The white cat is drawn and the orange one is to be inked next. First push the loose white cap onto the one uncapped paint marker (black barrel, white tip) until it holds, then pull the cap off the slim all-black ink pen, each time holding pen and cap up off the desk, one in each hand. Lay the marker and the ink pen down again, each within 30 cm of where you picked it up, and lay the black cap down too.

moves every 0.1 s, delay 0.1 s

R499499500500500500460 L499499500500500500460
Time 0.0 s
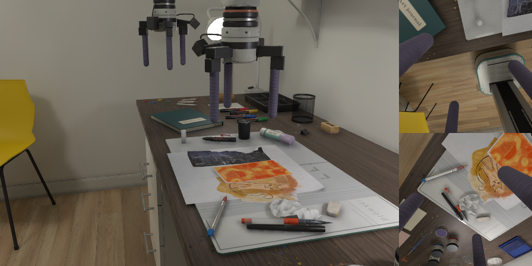C517 R516541420500600500476500597116e448458351 L472530525500600500524500403116e384423506

R497500504500503500460 L504506499500501500460
R495502510500508500460 L513516497500504500460
R494504517500512501460 L524527495500506500460
R492505522501516501460 L532535494500508500462
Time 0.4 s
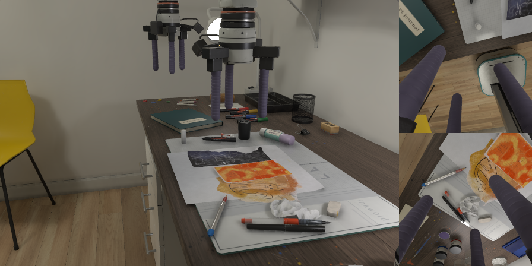C517 R514542423500600500484500599075e448458352 L476535524500600500520500402076e388425506

R491504525501518501473 L535539493500509499500
R490504525501519501500 L535539492500509499500
R489504524501519501500 L534539492500509499500
R489504524501518501500 L534539492500510499500
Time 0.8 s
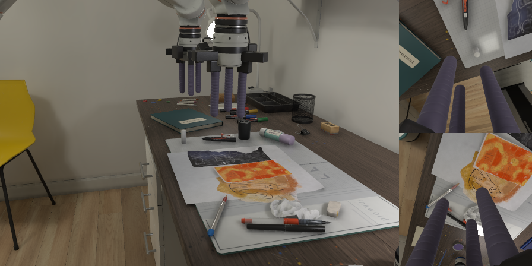C517 R511544434498600502512499599046e450459359 L492553521499600500507500400040e404438508

R490504524501518501500 L535539492500510499500
R491505525501519501500 L536539492500509498500
R492504521501517501500 L531535493500508498500
R493503517501513501500 L524527495500506499500
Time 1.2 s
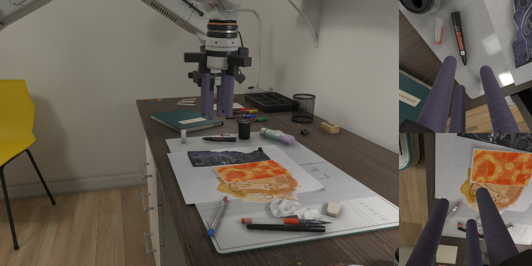C517 R507547445497600503540498592046e451460365 L507571517499600500492499400040e419457509

R494501510501508500500 L515515496501504499500
R496499504 L505505498
R498498500
hold
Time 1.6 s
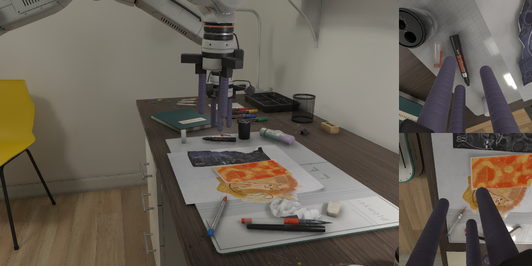C517 R506547449497600504549498587046e452461368 L513577516499600500487500401040e425468508

hold
hold
hold
L499498500
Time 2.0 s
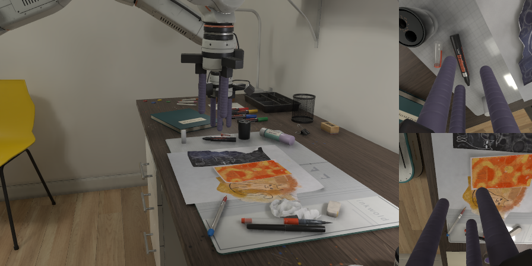C517 R506548449497600504548498587046e452461368 L513577516500600500487500401040e425468508

hold
hold
hold
L499518500
L499534499499499499500
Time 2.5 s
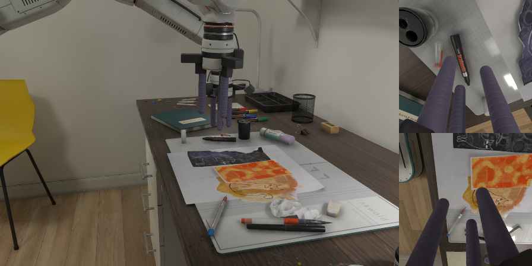C517 R506547449497600504548498587046e452461368 L513577516500600500488500401040e425469508

L499530499
L500512500
hold
L498499499
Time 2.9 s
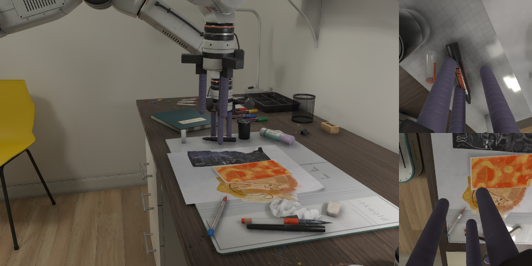C517 R506548449497600504548498587046e452461368 L513588516500600499488499401040e427474508

hold
hold
L499499500500500500460
hold
hold
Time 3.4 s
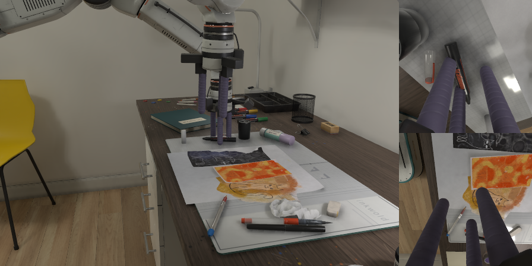C517 R506548449497600504548498587046e452461368 L513588516501600500488500401040e427474508

hold
hold
hold
L498497500
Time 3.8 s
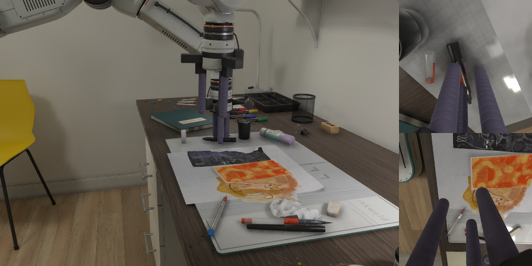C517 R506548449497600504548498587046e452461368 L513588516501600499488500401024e427474508

L498487499499496502500
R498499501500501500500 L498476499497492504500
R496501506500505501500 L495470501495488506500
R494504513500509501500 L492470504494485507500
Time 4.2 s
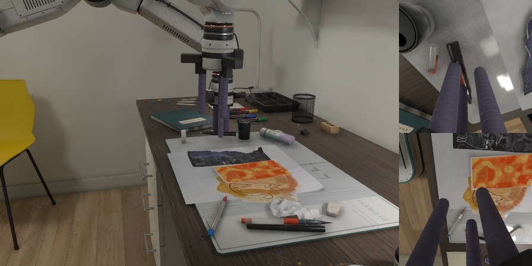C517 R505548450496600505551498586046e452461369 L512579516495600495500495400023e426472509

R493507521501514501500e503505518 L490474508494484508500
R491509525501518501500 L488480509494485508500
R490510526501518501500 L487486511494485508500
R490510526501518501500 L486489512494484508500
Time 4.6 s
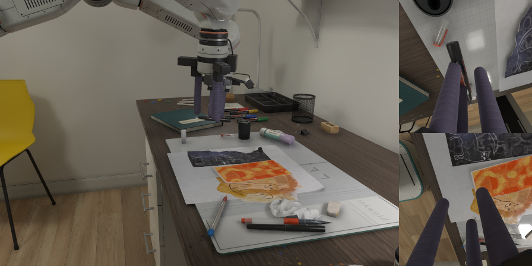C517 R502551459496600506568498573046e452462374 L508571519487598486522488403023e425472513

R491509526501519500500 L484493513494484507500
R490509526501519501500 L484494513494484507500
R489508526501518501500 L484495513494485508500
R490509526501518501500 L484496514494485508500
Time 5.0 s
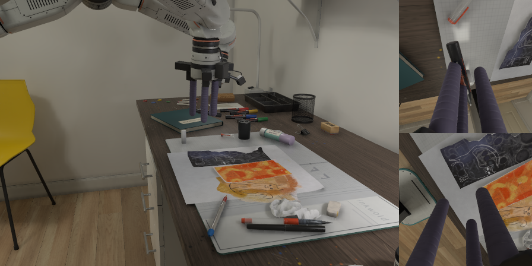C517 R498556472496600508588499548046e453465384 L502568526481594471549484414023e423474522

R490510526501519501500 L483496514494484508500
R491509525501519501500 L484495514494484507500
R491508525501518500500 L484495513494485507500
R491509525502518500500e498508523 L485495513494485508500
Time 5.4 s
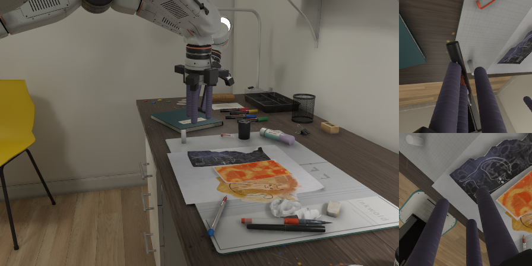C517 R495560483497599510597500524046e453468391 L496567532479589459568483428023e420476529

R490510525502519501500e497508524 L485495513494484508500
R491509525501519501500 L485495513494484507500
R490508526501518501500 L485495513494485507500
R490509525502518501500 L485495513494485508500
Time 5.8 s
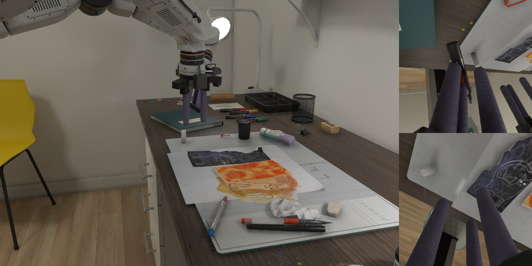C517 R490566496499599512600502492046e451471403 L489565539481581445586487451023e415477539

R491509525502518501500 L485495513494484508500
R491509525501519501500 L486495513494484507500
R490509525501519501500 L486494513494485507500
R491509524501518501500 L486495513494485507500
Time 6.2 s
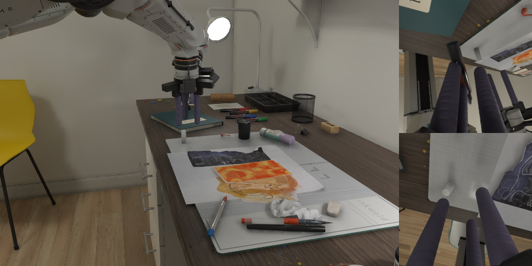C517 R487570506500599513594504467046e449474411 L484563545486575435596493472023e411478545

R493507519501515500500 L489496511495488506500
R494504514501511500500 L491496507497491505500
R496502506 L495497502499495503500
L498498499
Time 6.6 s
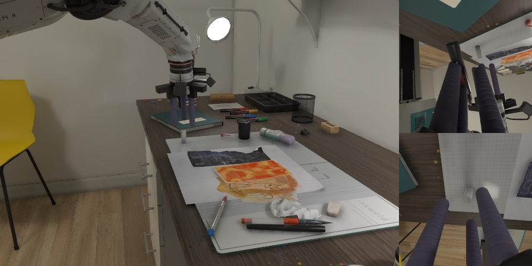C517 R484573515502599514586505449046e446478419 L480562550492569428599500489023e406478551

hold
R500498499
hold
hold
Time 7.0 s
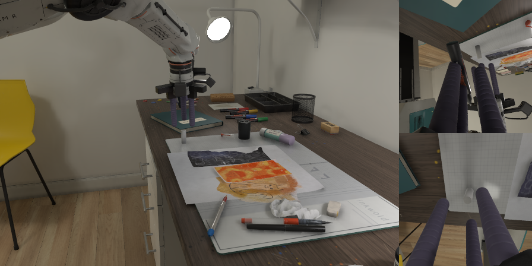C517 R484573515502599514586505449046e446479419 L480562550492569428599500489023e406478551

hold
R499498498 L498498497
R498498497
R498498497
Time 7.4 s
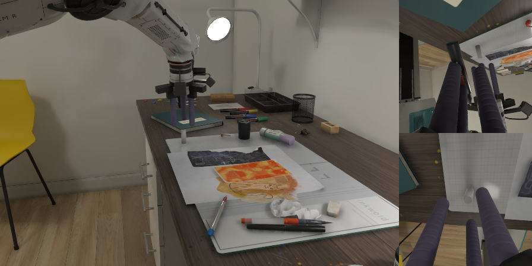C517 R484573515502599514586505449046e446478419 L480562550492569428599500489023e405477551

hold
hold
R499521499500501500500
R499540499
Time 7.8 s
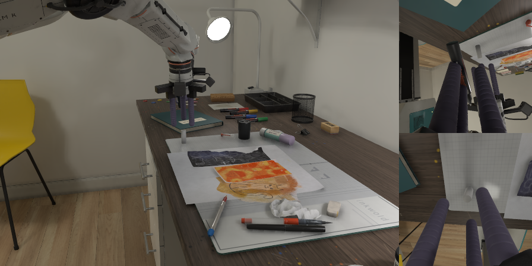C517 R484576514502599514585505448046e446480419 L480562550492569428599500489023e405477551

R499533499e500521509 L499499498
R500513499e499510506
R499502498
hold
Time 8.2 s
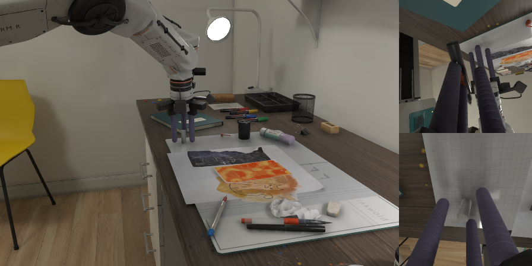C517 R484586514502599514585505448046e447485421 L480562550492569428599500489023e405477551

hold
hold
R500499499500500500460
R499499499500500500460
R499498498500500500460
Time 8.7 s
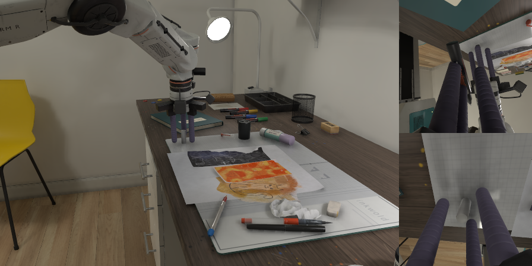C517 R484586514502599514585505448042e447485421 L480562550492569428599500489023e405477551

R499498498500500500468
hold
hold
R499492500502500500500
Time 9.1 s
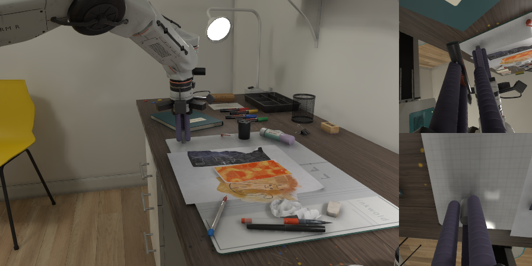C517 R484585514502599514585505448015e447485421 L480562550492569428599500489023e405477551

R498478502506500499500
R498463504511500499500
R497452506514500499500
R497447507516500499500
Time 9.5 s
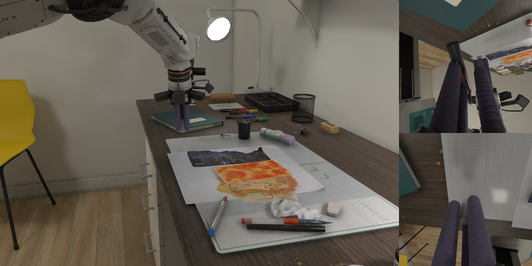C517 R484574516504597525585510449015e449479415 L480562550492569428599500489023e405477551

R496446509517500499500e506480468
R495450510518499499500e505485470
R494455512519499498500
R493465514519500498500
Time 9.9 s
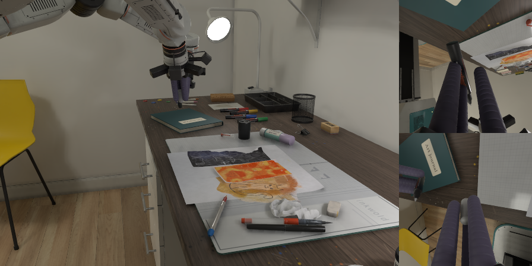C517 R482552521506587549586521454015e451468400 L480562550492569428599500489023e405477551

R492475516518500499500
R491486519518500498500
R490495522519500498500
R491504523516499499500
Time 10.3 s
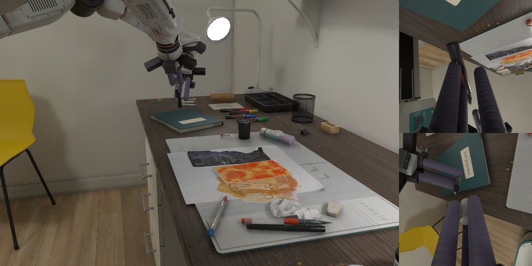C517 R479542529508570571587530460015e453468392 L480562550492569428599500489023e405477551

R495512522510500499500
R499515518
R500513513
R500508507
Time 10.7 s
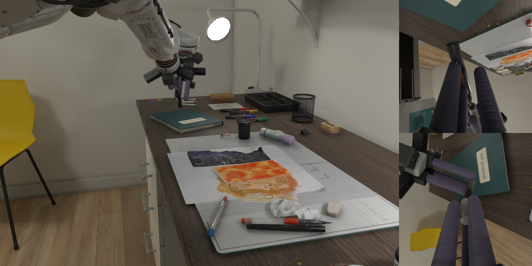C517 R477548538509561579587534465015e454474396 L480562550492569428599500489023e405477551

hold
hold
hold
hold
R498502501501498501500
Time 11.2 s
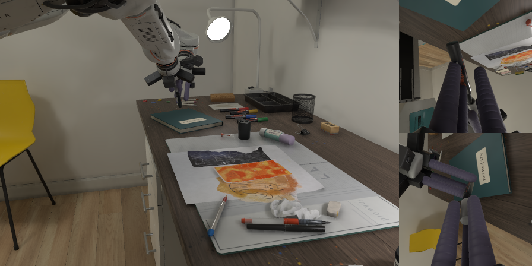C517 R478549540509561579587534464015e454476398 L480562550492569428599500489023e405477551

R498504503501497502500
R499504502
R499502501500499501500
R499500501
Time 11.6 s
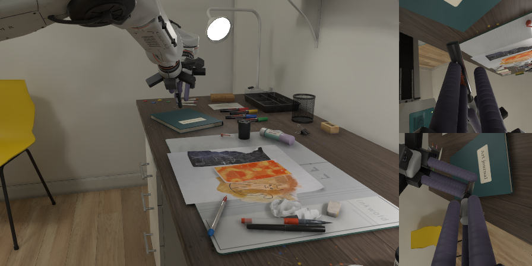C517 R477551541505560580587536467015e456482398 L480562550492570429599500489023e405477551

R499499501
R499498501
R499498502499500500500
R499499502495500500500
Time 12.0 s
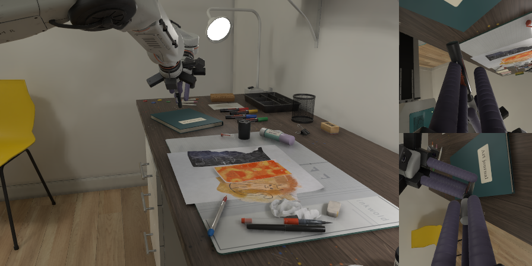C517 R478551542505560580587536467015e457483398 L480562550492569429599500489023e405477551

R499501503492500500500
hold
R499501501498501500500
hold
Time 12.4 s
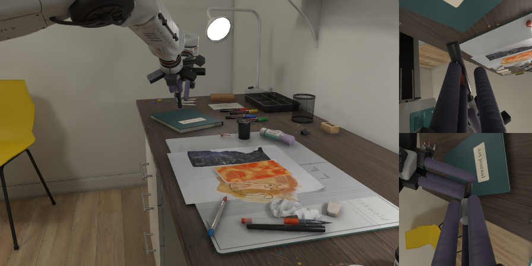C517 R477551543504567574587534465015e455482402 L480562550492569428599500489023e405477551

R499498499500500500500
R499498499
hold
R499499499500500500500
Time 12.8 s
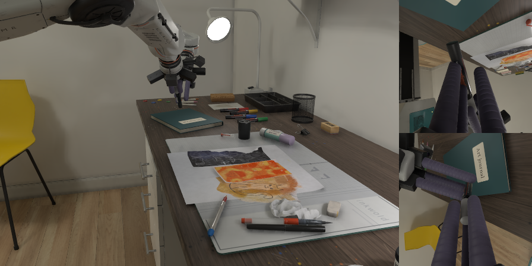C517 R478552543504567574587534464015e455482403 L480562550492569428599500489023e405477551

R500501501497500500500
R500504503493500501500
R499506505
R499508507
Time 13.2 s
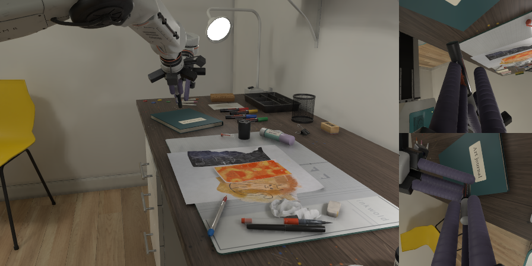C517 R478553545503572569587532462015e453483407 L480562550492570429599500489023e405477551

R500510508
R500512509
R500510508
R500508505
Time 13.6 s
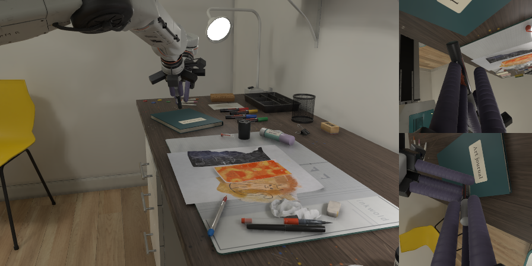C517 R478555547503572569587533462015e453485409 L479563552492571430599501490023e405478551

R499502499
R499497494
R498494492e500494498
R498493493e500495497
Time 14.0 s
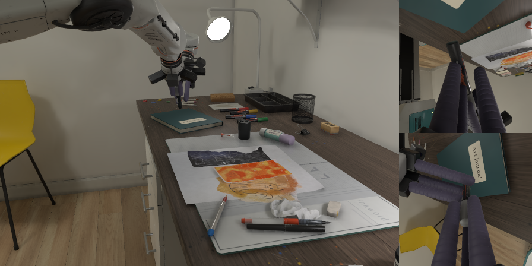C517 R478554545504572569587532462015e453484408 L480562550492570429599500489023e405477551

R498494495500500500500e501500498
R498496496
hold
hold
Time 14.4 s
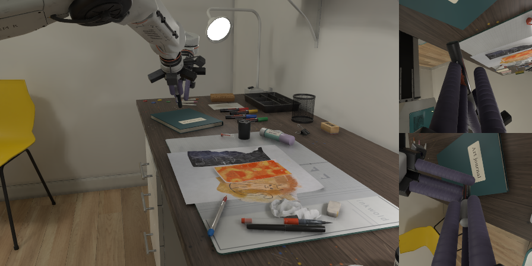C517 R478553545504572569587532462014e453482407 L480562549492569428599500489023e405477551

R498496496500500500526
hold
hold
hold
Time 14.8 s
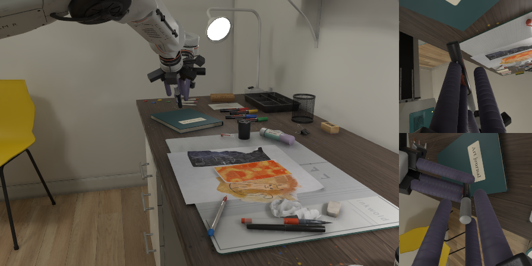C517 R478553544504572569587531461041e453481407 L480562550492569428599500489023e405477551

R499497497
R498489489
R499480478
R503478464499503501500
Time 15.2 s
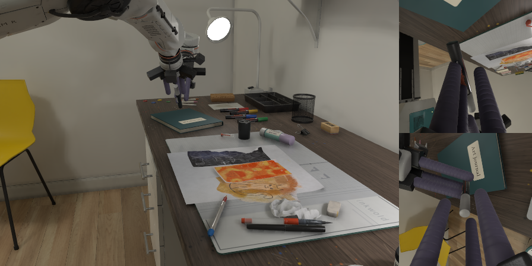C517 R477550541504572569587532461041e453479405 L480562550492569428599500489023e405477551

R508484453496506503500 L499498497500500499500
R513495448494509505500 L502500495502504498500
R517505447492511506500e499484473 L504502493503508496500
R520510445491512506500e497485476 L507503489504512495500
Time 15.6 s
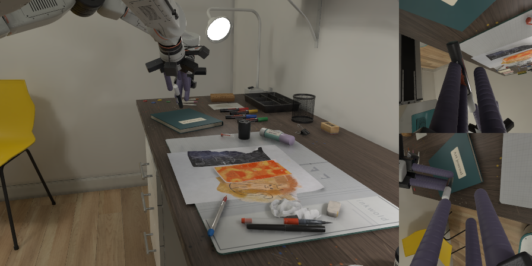C517 R482545521508577564580533450041e454469390 L480562549490571430599498485023e406477550

R520510445492513506500 L509503487506514493500
R519511445492513506500 L509504486507515492500
R519510444491513506500 L509503486506515492500
R518510445491513506500 L510504487506515493500
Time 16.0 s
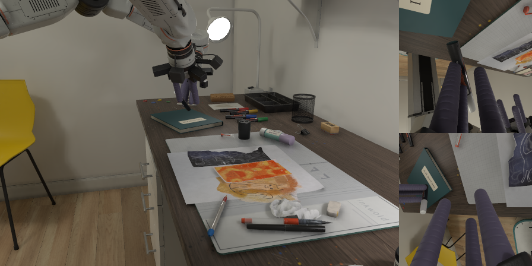C517 R491550497512584552566533432041e453463377 L485564544484577439592490463023e411477545

R518510446491513505500e496492483 L510504488506515493500
R518511445491512506500e496493485 L510504487506515493500
R519509445491512506500e497496485 L510504487506515493500
R519509445491513505500 L510503487506515492500
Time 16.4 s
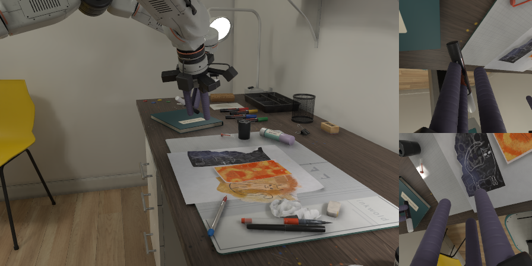C517 R499555473513591539548528417041e451459368 L490567538479584450580485442023e416477538

R518509445491513505500 L510503487506515492500
R517509445491513506500 L510503487506515492500
R518509446492513506500 L511504487506515493500
R518509446492513505500 L511504487506515493500
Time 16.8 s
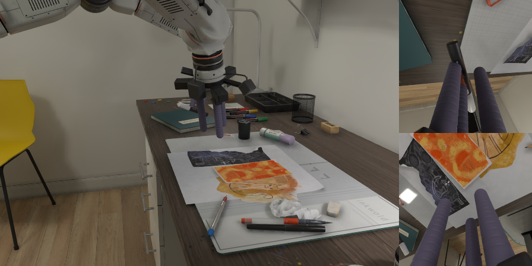C517 R508559449511596525528521406041e449458360 L495569533479590463562483423023e419475531

R518510446491512505500 L511504488506515492500
R517509446491512506500e501503498 L511503488506515492500
R516509446492513506500 L511503488506515493500
R517510447492512504500 L511503488506516493500
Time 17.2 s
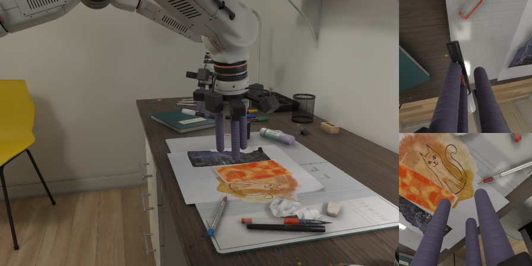C517 R516564425505599511508511401041e449458355 L500571528482595476540485410023e422473523

R517513448493510504500 L511503488506516492500
R516516450494507503500 L511503487506515492500
R515519452496505502500 L512504488506515493500
R512518461498503501500 L512506488506515493500
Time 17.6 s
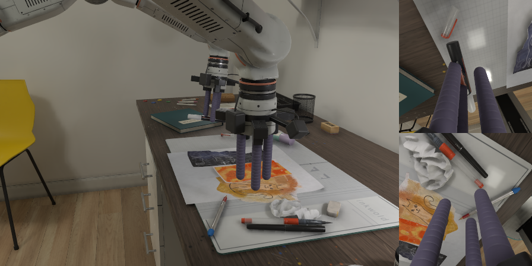C517 R523571402501600502494502400041e450462351 L506573522489599489516490402023e423470516

R508514472 L512510488505515492500
R503507485499500500500 L511517489505514493500
L509524491505512494500
L505526495503507496500
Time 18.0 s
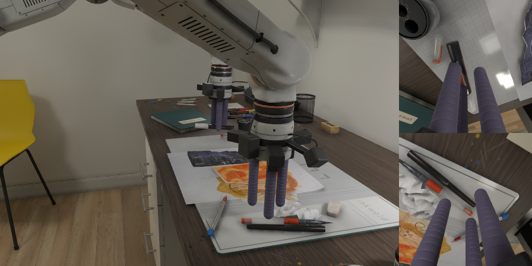C517 R527576392499600501492501400041e451467346 L512579517497600498493498400023e425470510

L501522499501503498500
L499512501
hold
L498499500
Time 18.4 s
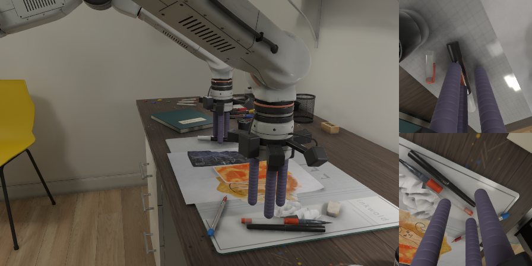C517 R527576392499600500492500400041e451467347 L513588516500600500488500401023e427475508

hold
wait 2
R499498502 L499499502
R499498503 L499499503
R499499502
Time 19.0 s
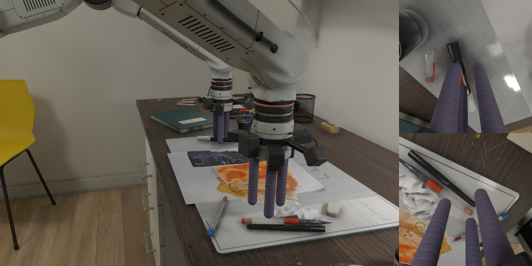C517 R527576392500600500492500400041e451467347 L513588516500600500488500401023e427475508

L498499501
hold
hold
R498513500e505507507 L499499500499500500513
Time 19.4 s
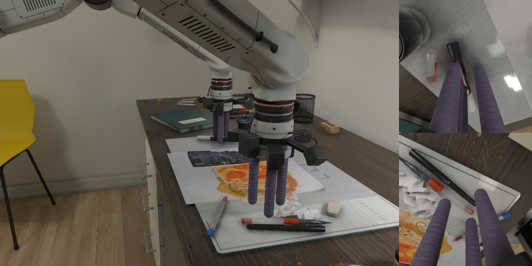C517 R527576393500600500492500400041e451467347 L513588517500600500488500401023e427475509

R497525499500500499500
R497523500
R499513499
R499504497
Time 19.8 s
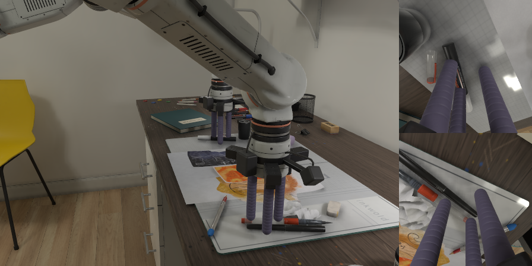C517 R526585392500600500492500400041e453470348 L513588517499600499488499401036e427475509

R498500494 L498496500
R498499490 L498485501
R498499488 L499471499
R498499495 L499461492498499500500
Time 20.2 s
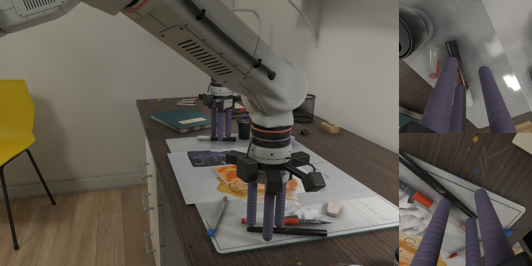C517 R526586389500600500493500400041e452471346 L513583517500600500488500401036e426473509

R499499505 L500457484496498499500
R499501508 L502461475493497499500
R499504505 L502466467491496500500
R499505502 L503468462490495500500
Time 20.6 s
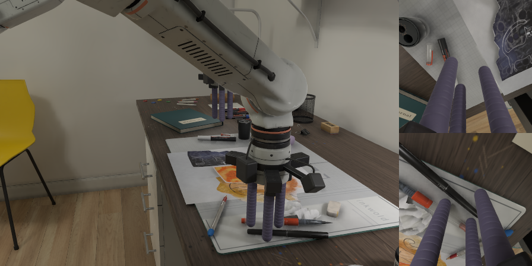C517 R526586390500600500492500400041e452471347 L514566508501600492492492401036e422463508

R499503501 L503468460489495500500
R499500500 L503469461489495499500
L503470462489495499500
L503473466490496500500
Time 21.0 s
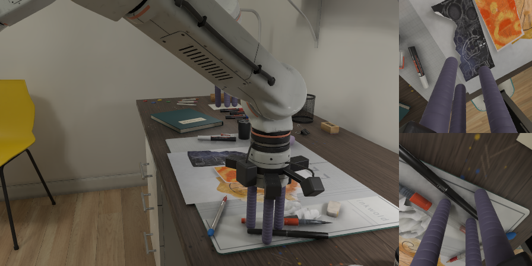C517 R526588390500600500493500400041e453472347 L516553490503597477499477403036e420458507

L502478473492497500500
L500487485495498500500
L499495496
hold
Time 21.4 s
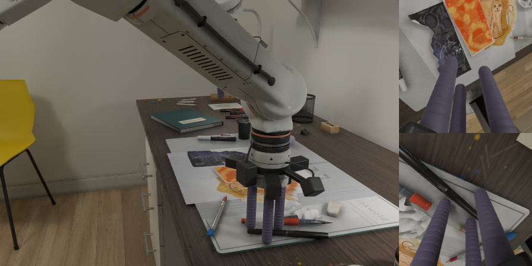C517 R526588390500600500492500400040e453472347 L517545480504595468504468405036e419456506

hold
R499500500500499500460 L499499500500500499504
hold
hold
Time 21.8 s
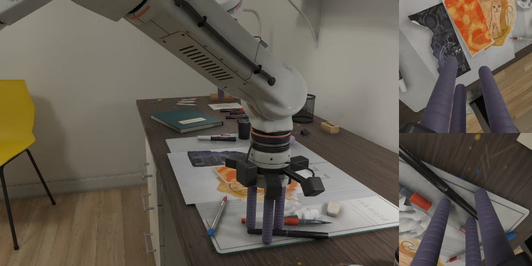C517 R526588390500600500493500400040e453472347 L517545480505595468503467405039e419456506

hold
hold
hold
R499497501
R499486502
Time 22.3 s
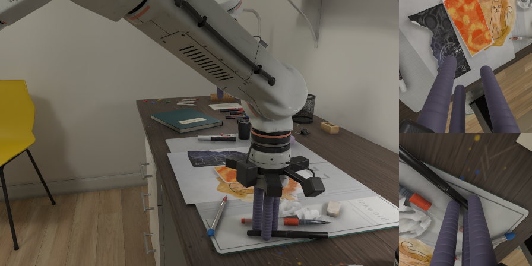C517 R526588390500600500493500400016e453472347 L517545480505595468503468405040e419456506

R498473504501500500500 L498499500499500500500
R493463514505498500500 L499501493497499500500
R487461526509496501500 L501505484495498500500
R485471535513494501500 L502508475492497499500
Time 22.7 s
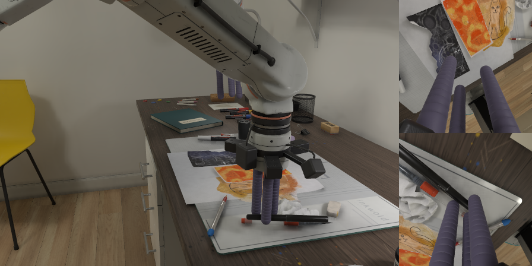C517 R525578393500600504494504400018e450468344 L517545479505594466504466406040e419457507

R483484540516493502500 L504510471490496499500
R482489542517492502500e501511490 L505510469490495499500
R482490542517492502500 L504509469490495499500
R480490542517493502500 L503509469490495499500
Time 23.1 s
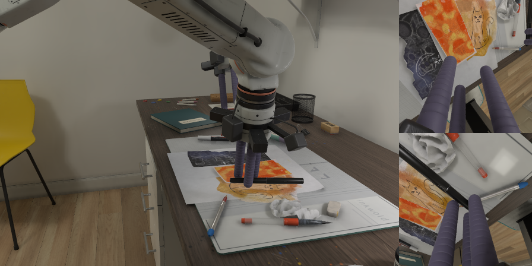C517 R518568412496596528506528404018e448469337 L520550465508588453510452413040e422461507

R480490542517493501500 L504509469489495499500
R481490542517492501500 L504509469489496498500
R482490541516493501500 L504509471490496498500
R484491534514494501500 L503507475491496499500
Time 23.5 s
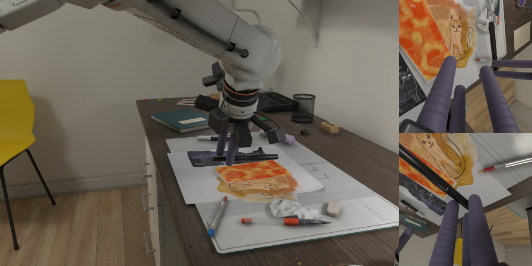C517 R510565428490588547515548414017e449474334 L522554452513580442514440421040e423465507

R488493525511496501500 L502504482494497500500
R493496514506498501500 L500501491497498499500
hold
L498498501499500500500
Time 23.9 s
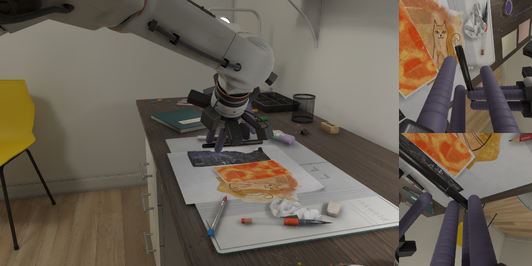C517 R506562439486579559519561423016e450480333 L523557444516575435517433427040e425469507

hold
L499499501
L499500500
L500508494
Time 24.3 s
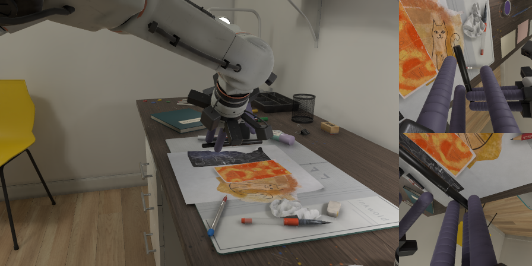C517 R506562439486579560519561423016e450480333 L523557444516574435517433428040e425469508

L501515488500499500500
L500513489
L500507494
L499502498
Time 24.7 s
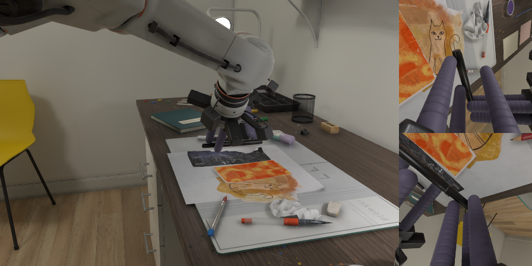C517 R506562439486579560519561423016e450480333 L524562440516574435518433428040e427472505

hold
hold
hold
L499499501500500500460
hold
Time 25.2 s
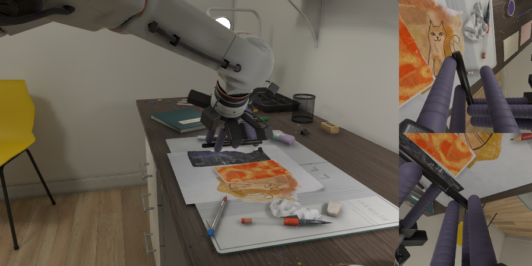C517 R506562439486579560519561423016e450480333 L524563439516574435518433428040e427473505

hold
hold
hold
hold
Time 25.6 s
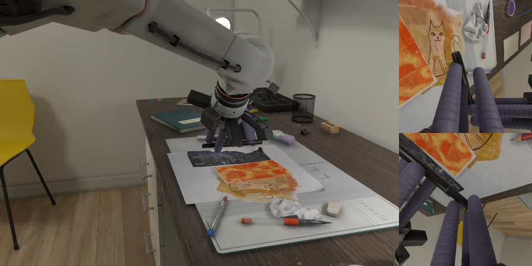C517 R506562439486579560519561423016e450480333 L524563439516574435518433428020e427473505

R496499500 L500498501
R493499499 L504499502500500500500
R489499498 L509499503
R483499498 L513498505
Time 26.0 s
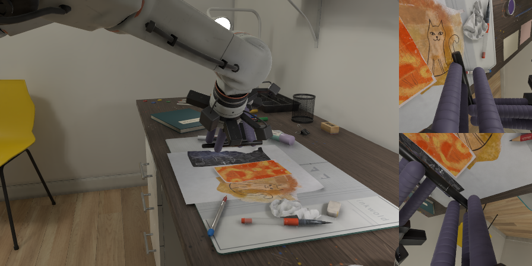C517 R506562438487579560519561423014e450480332 L524563439515574435519433428020e428474504

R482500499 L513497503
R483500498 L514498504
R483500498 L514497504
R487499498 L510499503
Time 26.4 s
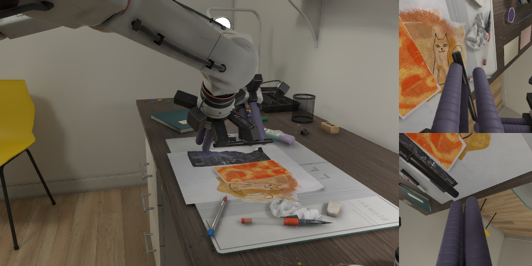C517 R499562437486579560519561423008e447479329 L531563441516574435518433428020e430480502

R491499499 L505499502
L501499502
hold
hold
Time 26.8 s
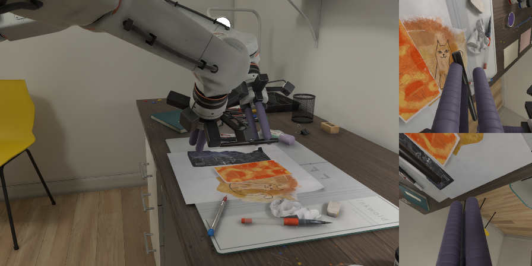C517 R496562437486579560519561423008e446478326 L534563442516574435518433428020e431484500

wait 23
R499499500500500500532
hold
hold
hold
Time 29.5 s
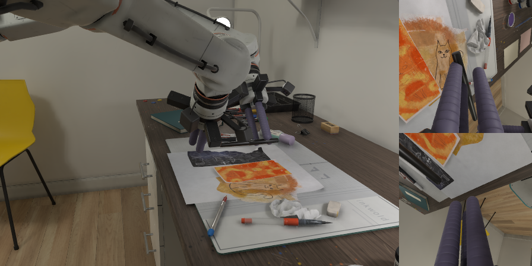C517 R496562436485579560519561423020e446479326 L534563442516574435518433428020e431484500

hold
hold
R500499501e503498506 L497499500
R508500505 L488499498
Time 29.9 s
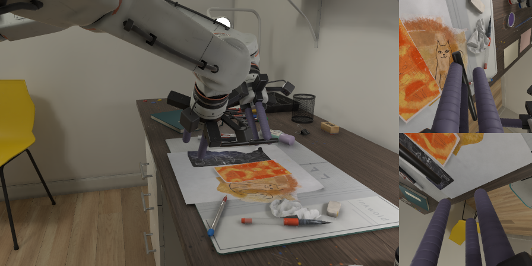C517 R496562436485579560519561423041e446479326 L534563442516574435518433428020e431484500

R516501508499501501500 L479498496
R519501508 L476497496
R518500507500501500500 L478498496
R511499503 L487498498
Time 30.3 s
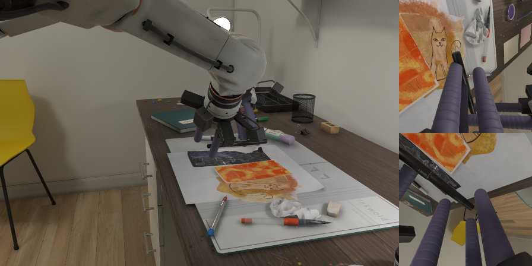C517 R503563439485579559517561423041e449479332 L526563440517574435518433428020e428475504

R503499501
L498499500
hold
hold
R498499500500500500460
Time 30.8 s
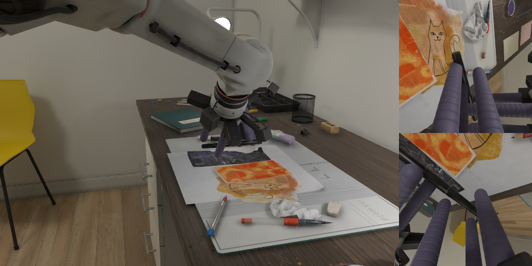C517 R505563440485579559517561423041e450480334 L524563439516574435518433428020e427473505

hold
R499499500
hold
hold
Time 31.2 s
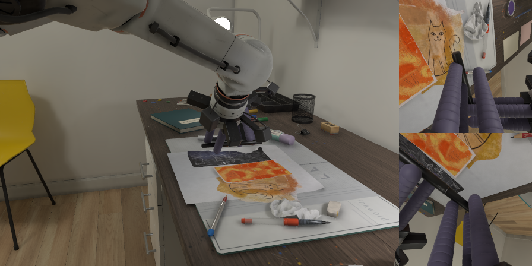C517 R505563440485579560517561423018e450480334 L524563439516574435518433428020e427473505

hold
hold
R497499500500500499500 L501499501
R494499499500499499500 L504499502
R492499499 L506499503
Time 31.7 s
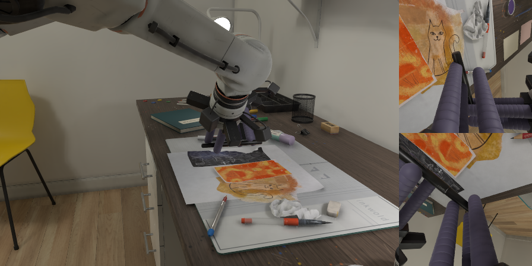C517 R505563439486579559518561423018e450480333 L524563439515574435518433428020e428474504

R490499499 L508498504
R493499499 L505498503
hold
hold
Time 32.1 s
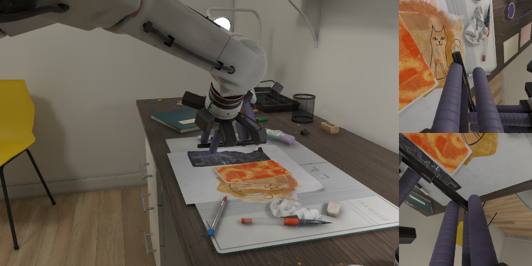C517 R503563439485579559519561423017e449479332 L527563440516574435518433428020e428475504

hold
R492499499 L505499502
R485499497 L512499504
R482498496 L515499504
R484498495 L513499506
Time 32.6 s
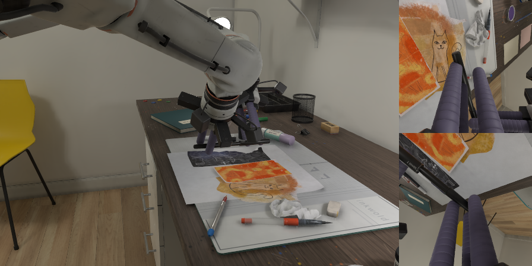C517 R499563438485579559518561423017e447479329 L531563441516574435518433428020e430481501

R496501487496500499500 L499502514504500501500
R510505476492500498500 L484504525508500502500
R520507466489500497500 L473505536512500502500
R526509459487500497500 L465508542514500503500
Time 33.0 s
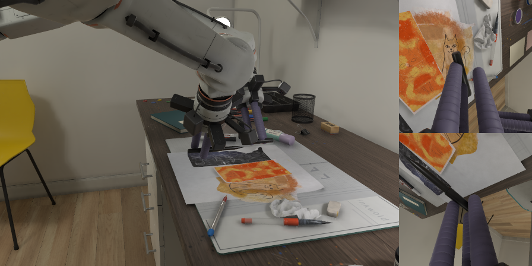C517 R499564432487582555519557420017e446477327 L530564447515578439519438424020e429478502

R528509455486500497500e503490512 L464509545515500504500e487468500
R528509454485500496500 L464509545516501505500
R528509455485500496500 L464509545516501505500
R528509455485500496500 L464508545516500504500
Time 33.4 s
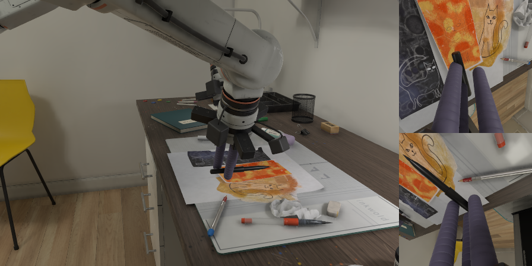C517 R511569412491592538521539410017e446473330 L515568466511590458522456413020e423462504

R528509455485500496500 L464508546516500504500
R528509454485500496500 L464508546516501505500
R528511455486499496500 L464509546516501505500
R526513458486499496500 L466512544516500504500
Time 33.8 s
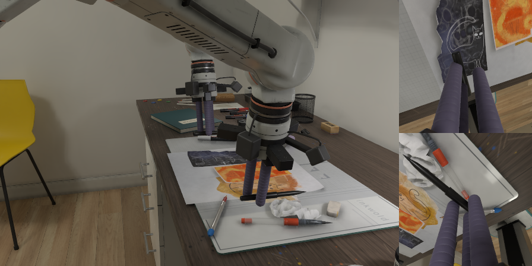C517 R526574389496599515523515404017e449472336 L498573488505598483523482404020e415449500

R520520468489500497500 L472520535513500503500
R514528478492500497500 L480528525509500503500
R507529489e510515512 L490529513505500502500
R502523497 L496525505
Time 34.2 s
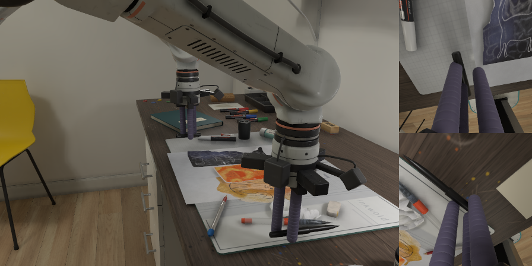C517 R534584376500600501524501403017e453477341 L488583502500600499524499403020e417451496

R499511500 L498513501
R498502501
R498499501500500500500
hold
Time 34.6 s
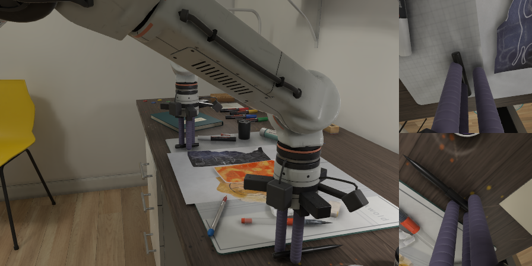C517 R534589376500600500524500403017e453478342 L487588502500600500524500403020e418453495

hold
L499499501
R499499501500500500519 L499499501500500500516
hold
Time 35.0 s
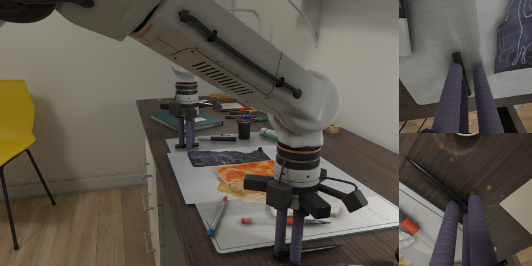C517 R534589376500600500524500403017e453479342 L487588502500600500524500403020e418453495

hold
R498499500
hold
hold
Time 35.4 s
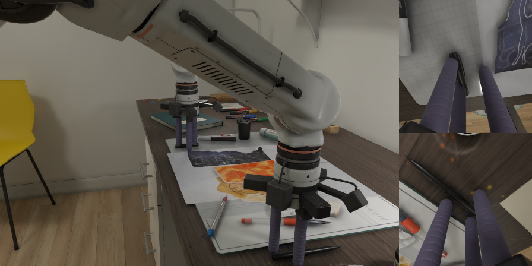C517 R534589376500600500524500403036e453479342 L487588502500600500524500403036e418453495

R498490500 L499491500
R498474500 L498475500
R495459500 L494460500
R488450498 L488451499
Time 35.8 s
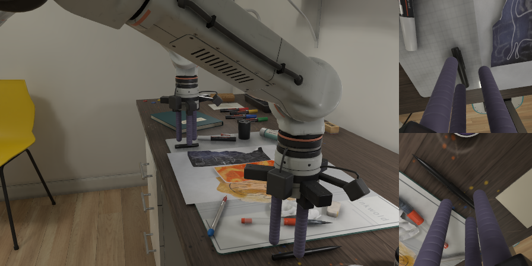C517 R534582376500600500524500403037e452476341 L487581502500600500524500403036e416450495

R483451497 L484452497
R482458496 L483459496
R487473497 L487473497
R494488499 L494488499
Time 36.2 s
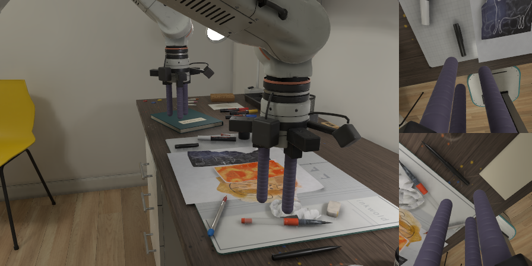C517 R527563375501600500524500403037e444464335 L481561501501600500524500403036e405437493

hold
hold
hold
hold
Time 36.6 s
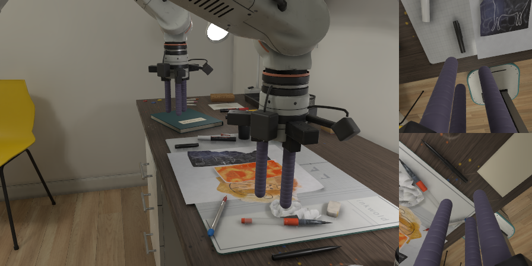C517 R527562374500600500524500403037e443463334 L480560500500600500524500403036e403435493

hold
hold
hold
hold
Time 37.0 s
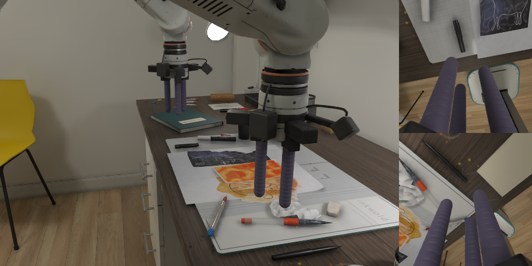C517 R527562374500600500524500403037e443463334 L480560500500600500524500403036e403435493

hold
hold
hold
hold
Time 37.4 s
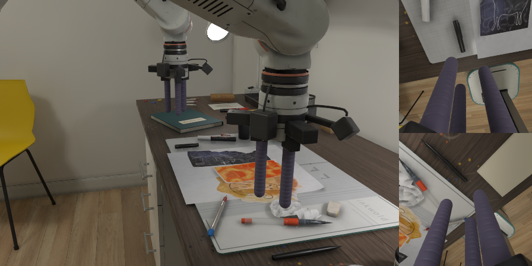C517 R527562374500600500524500403037e443463334 L480560500500600500524500403036e403435493

hold
hold
hold
hold
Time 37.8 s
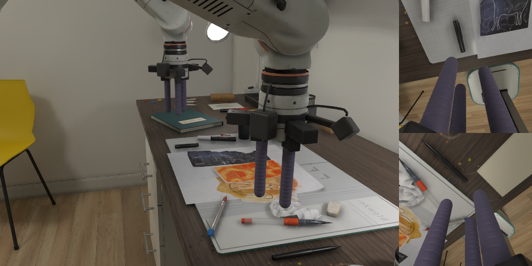C517 R527562374500600500524500403037e443463334 L480560500500600500524500403036e403435493

done
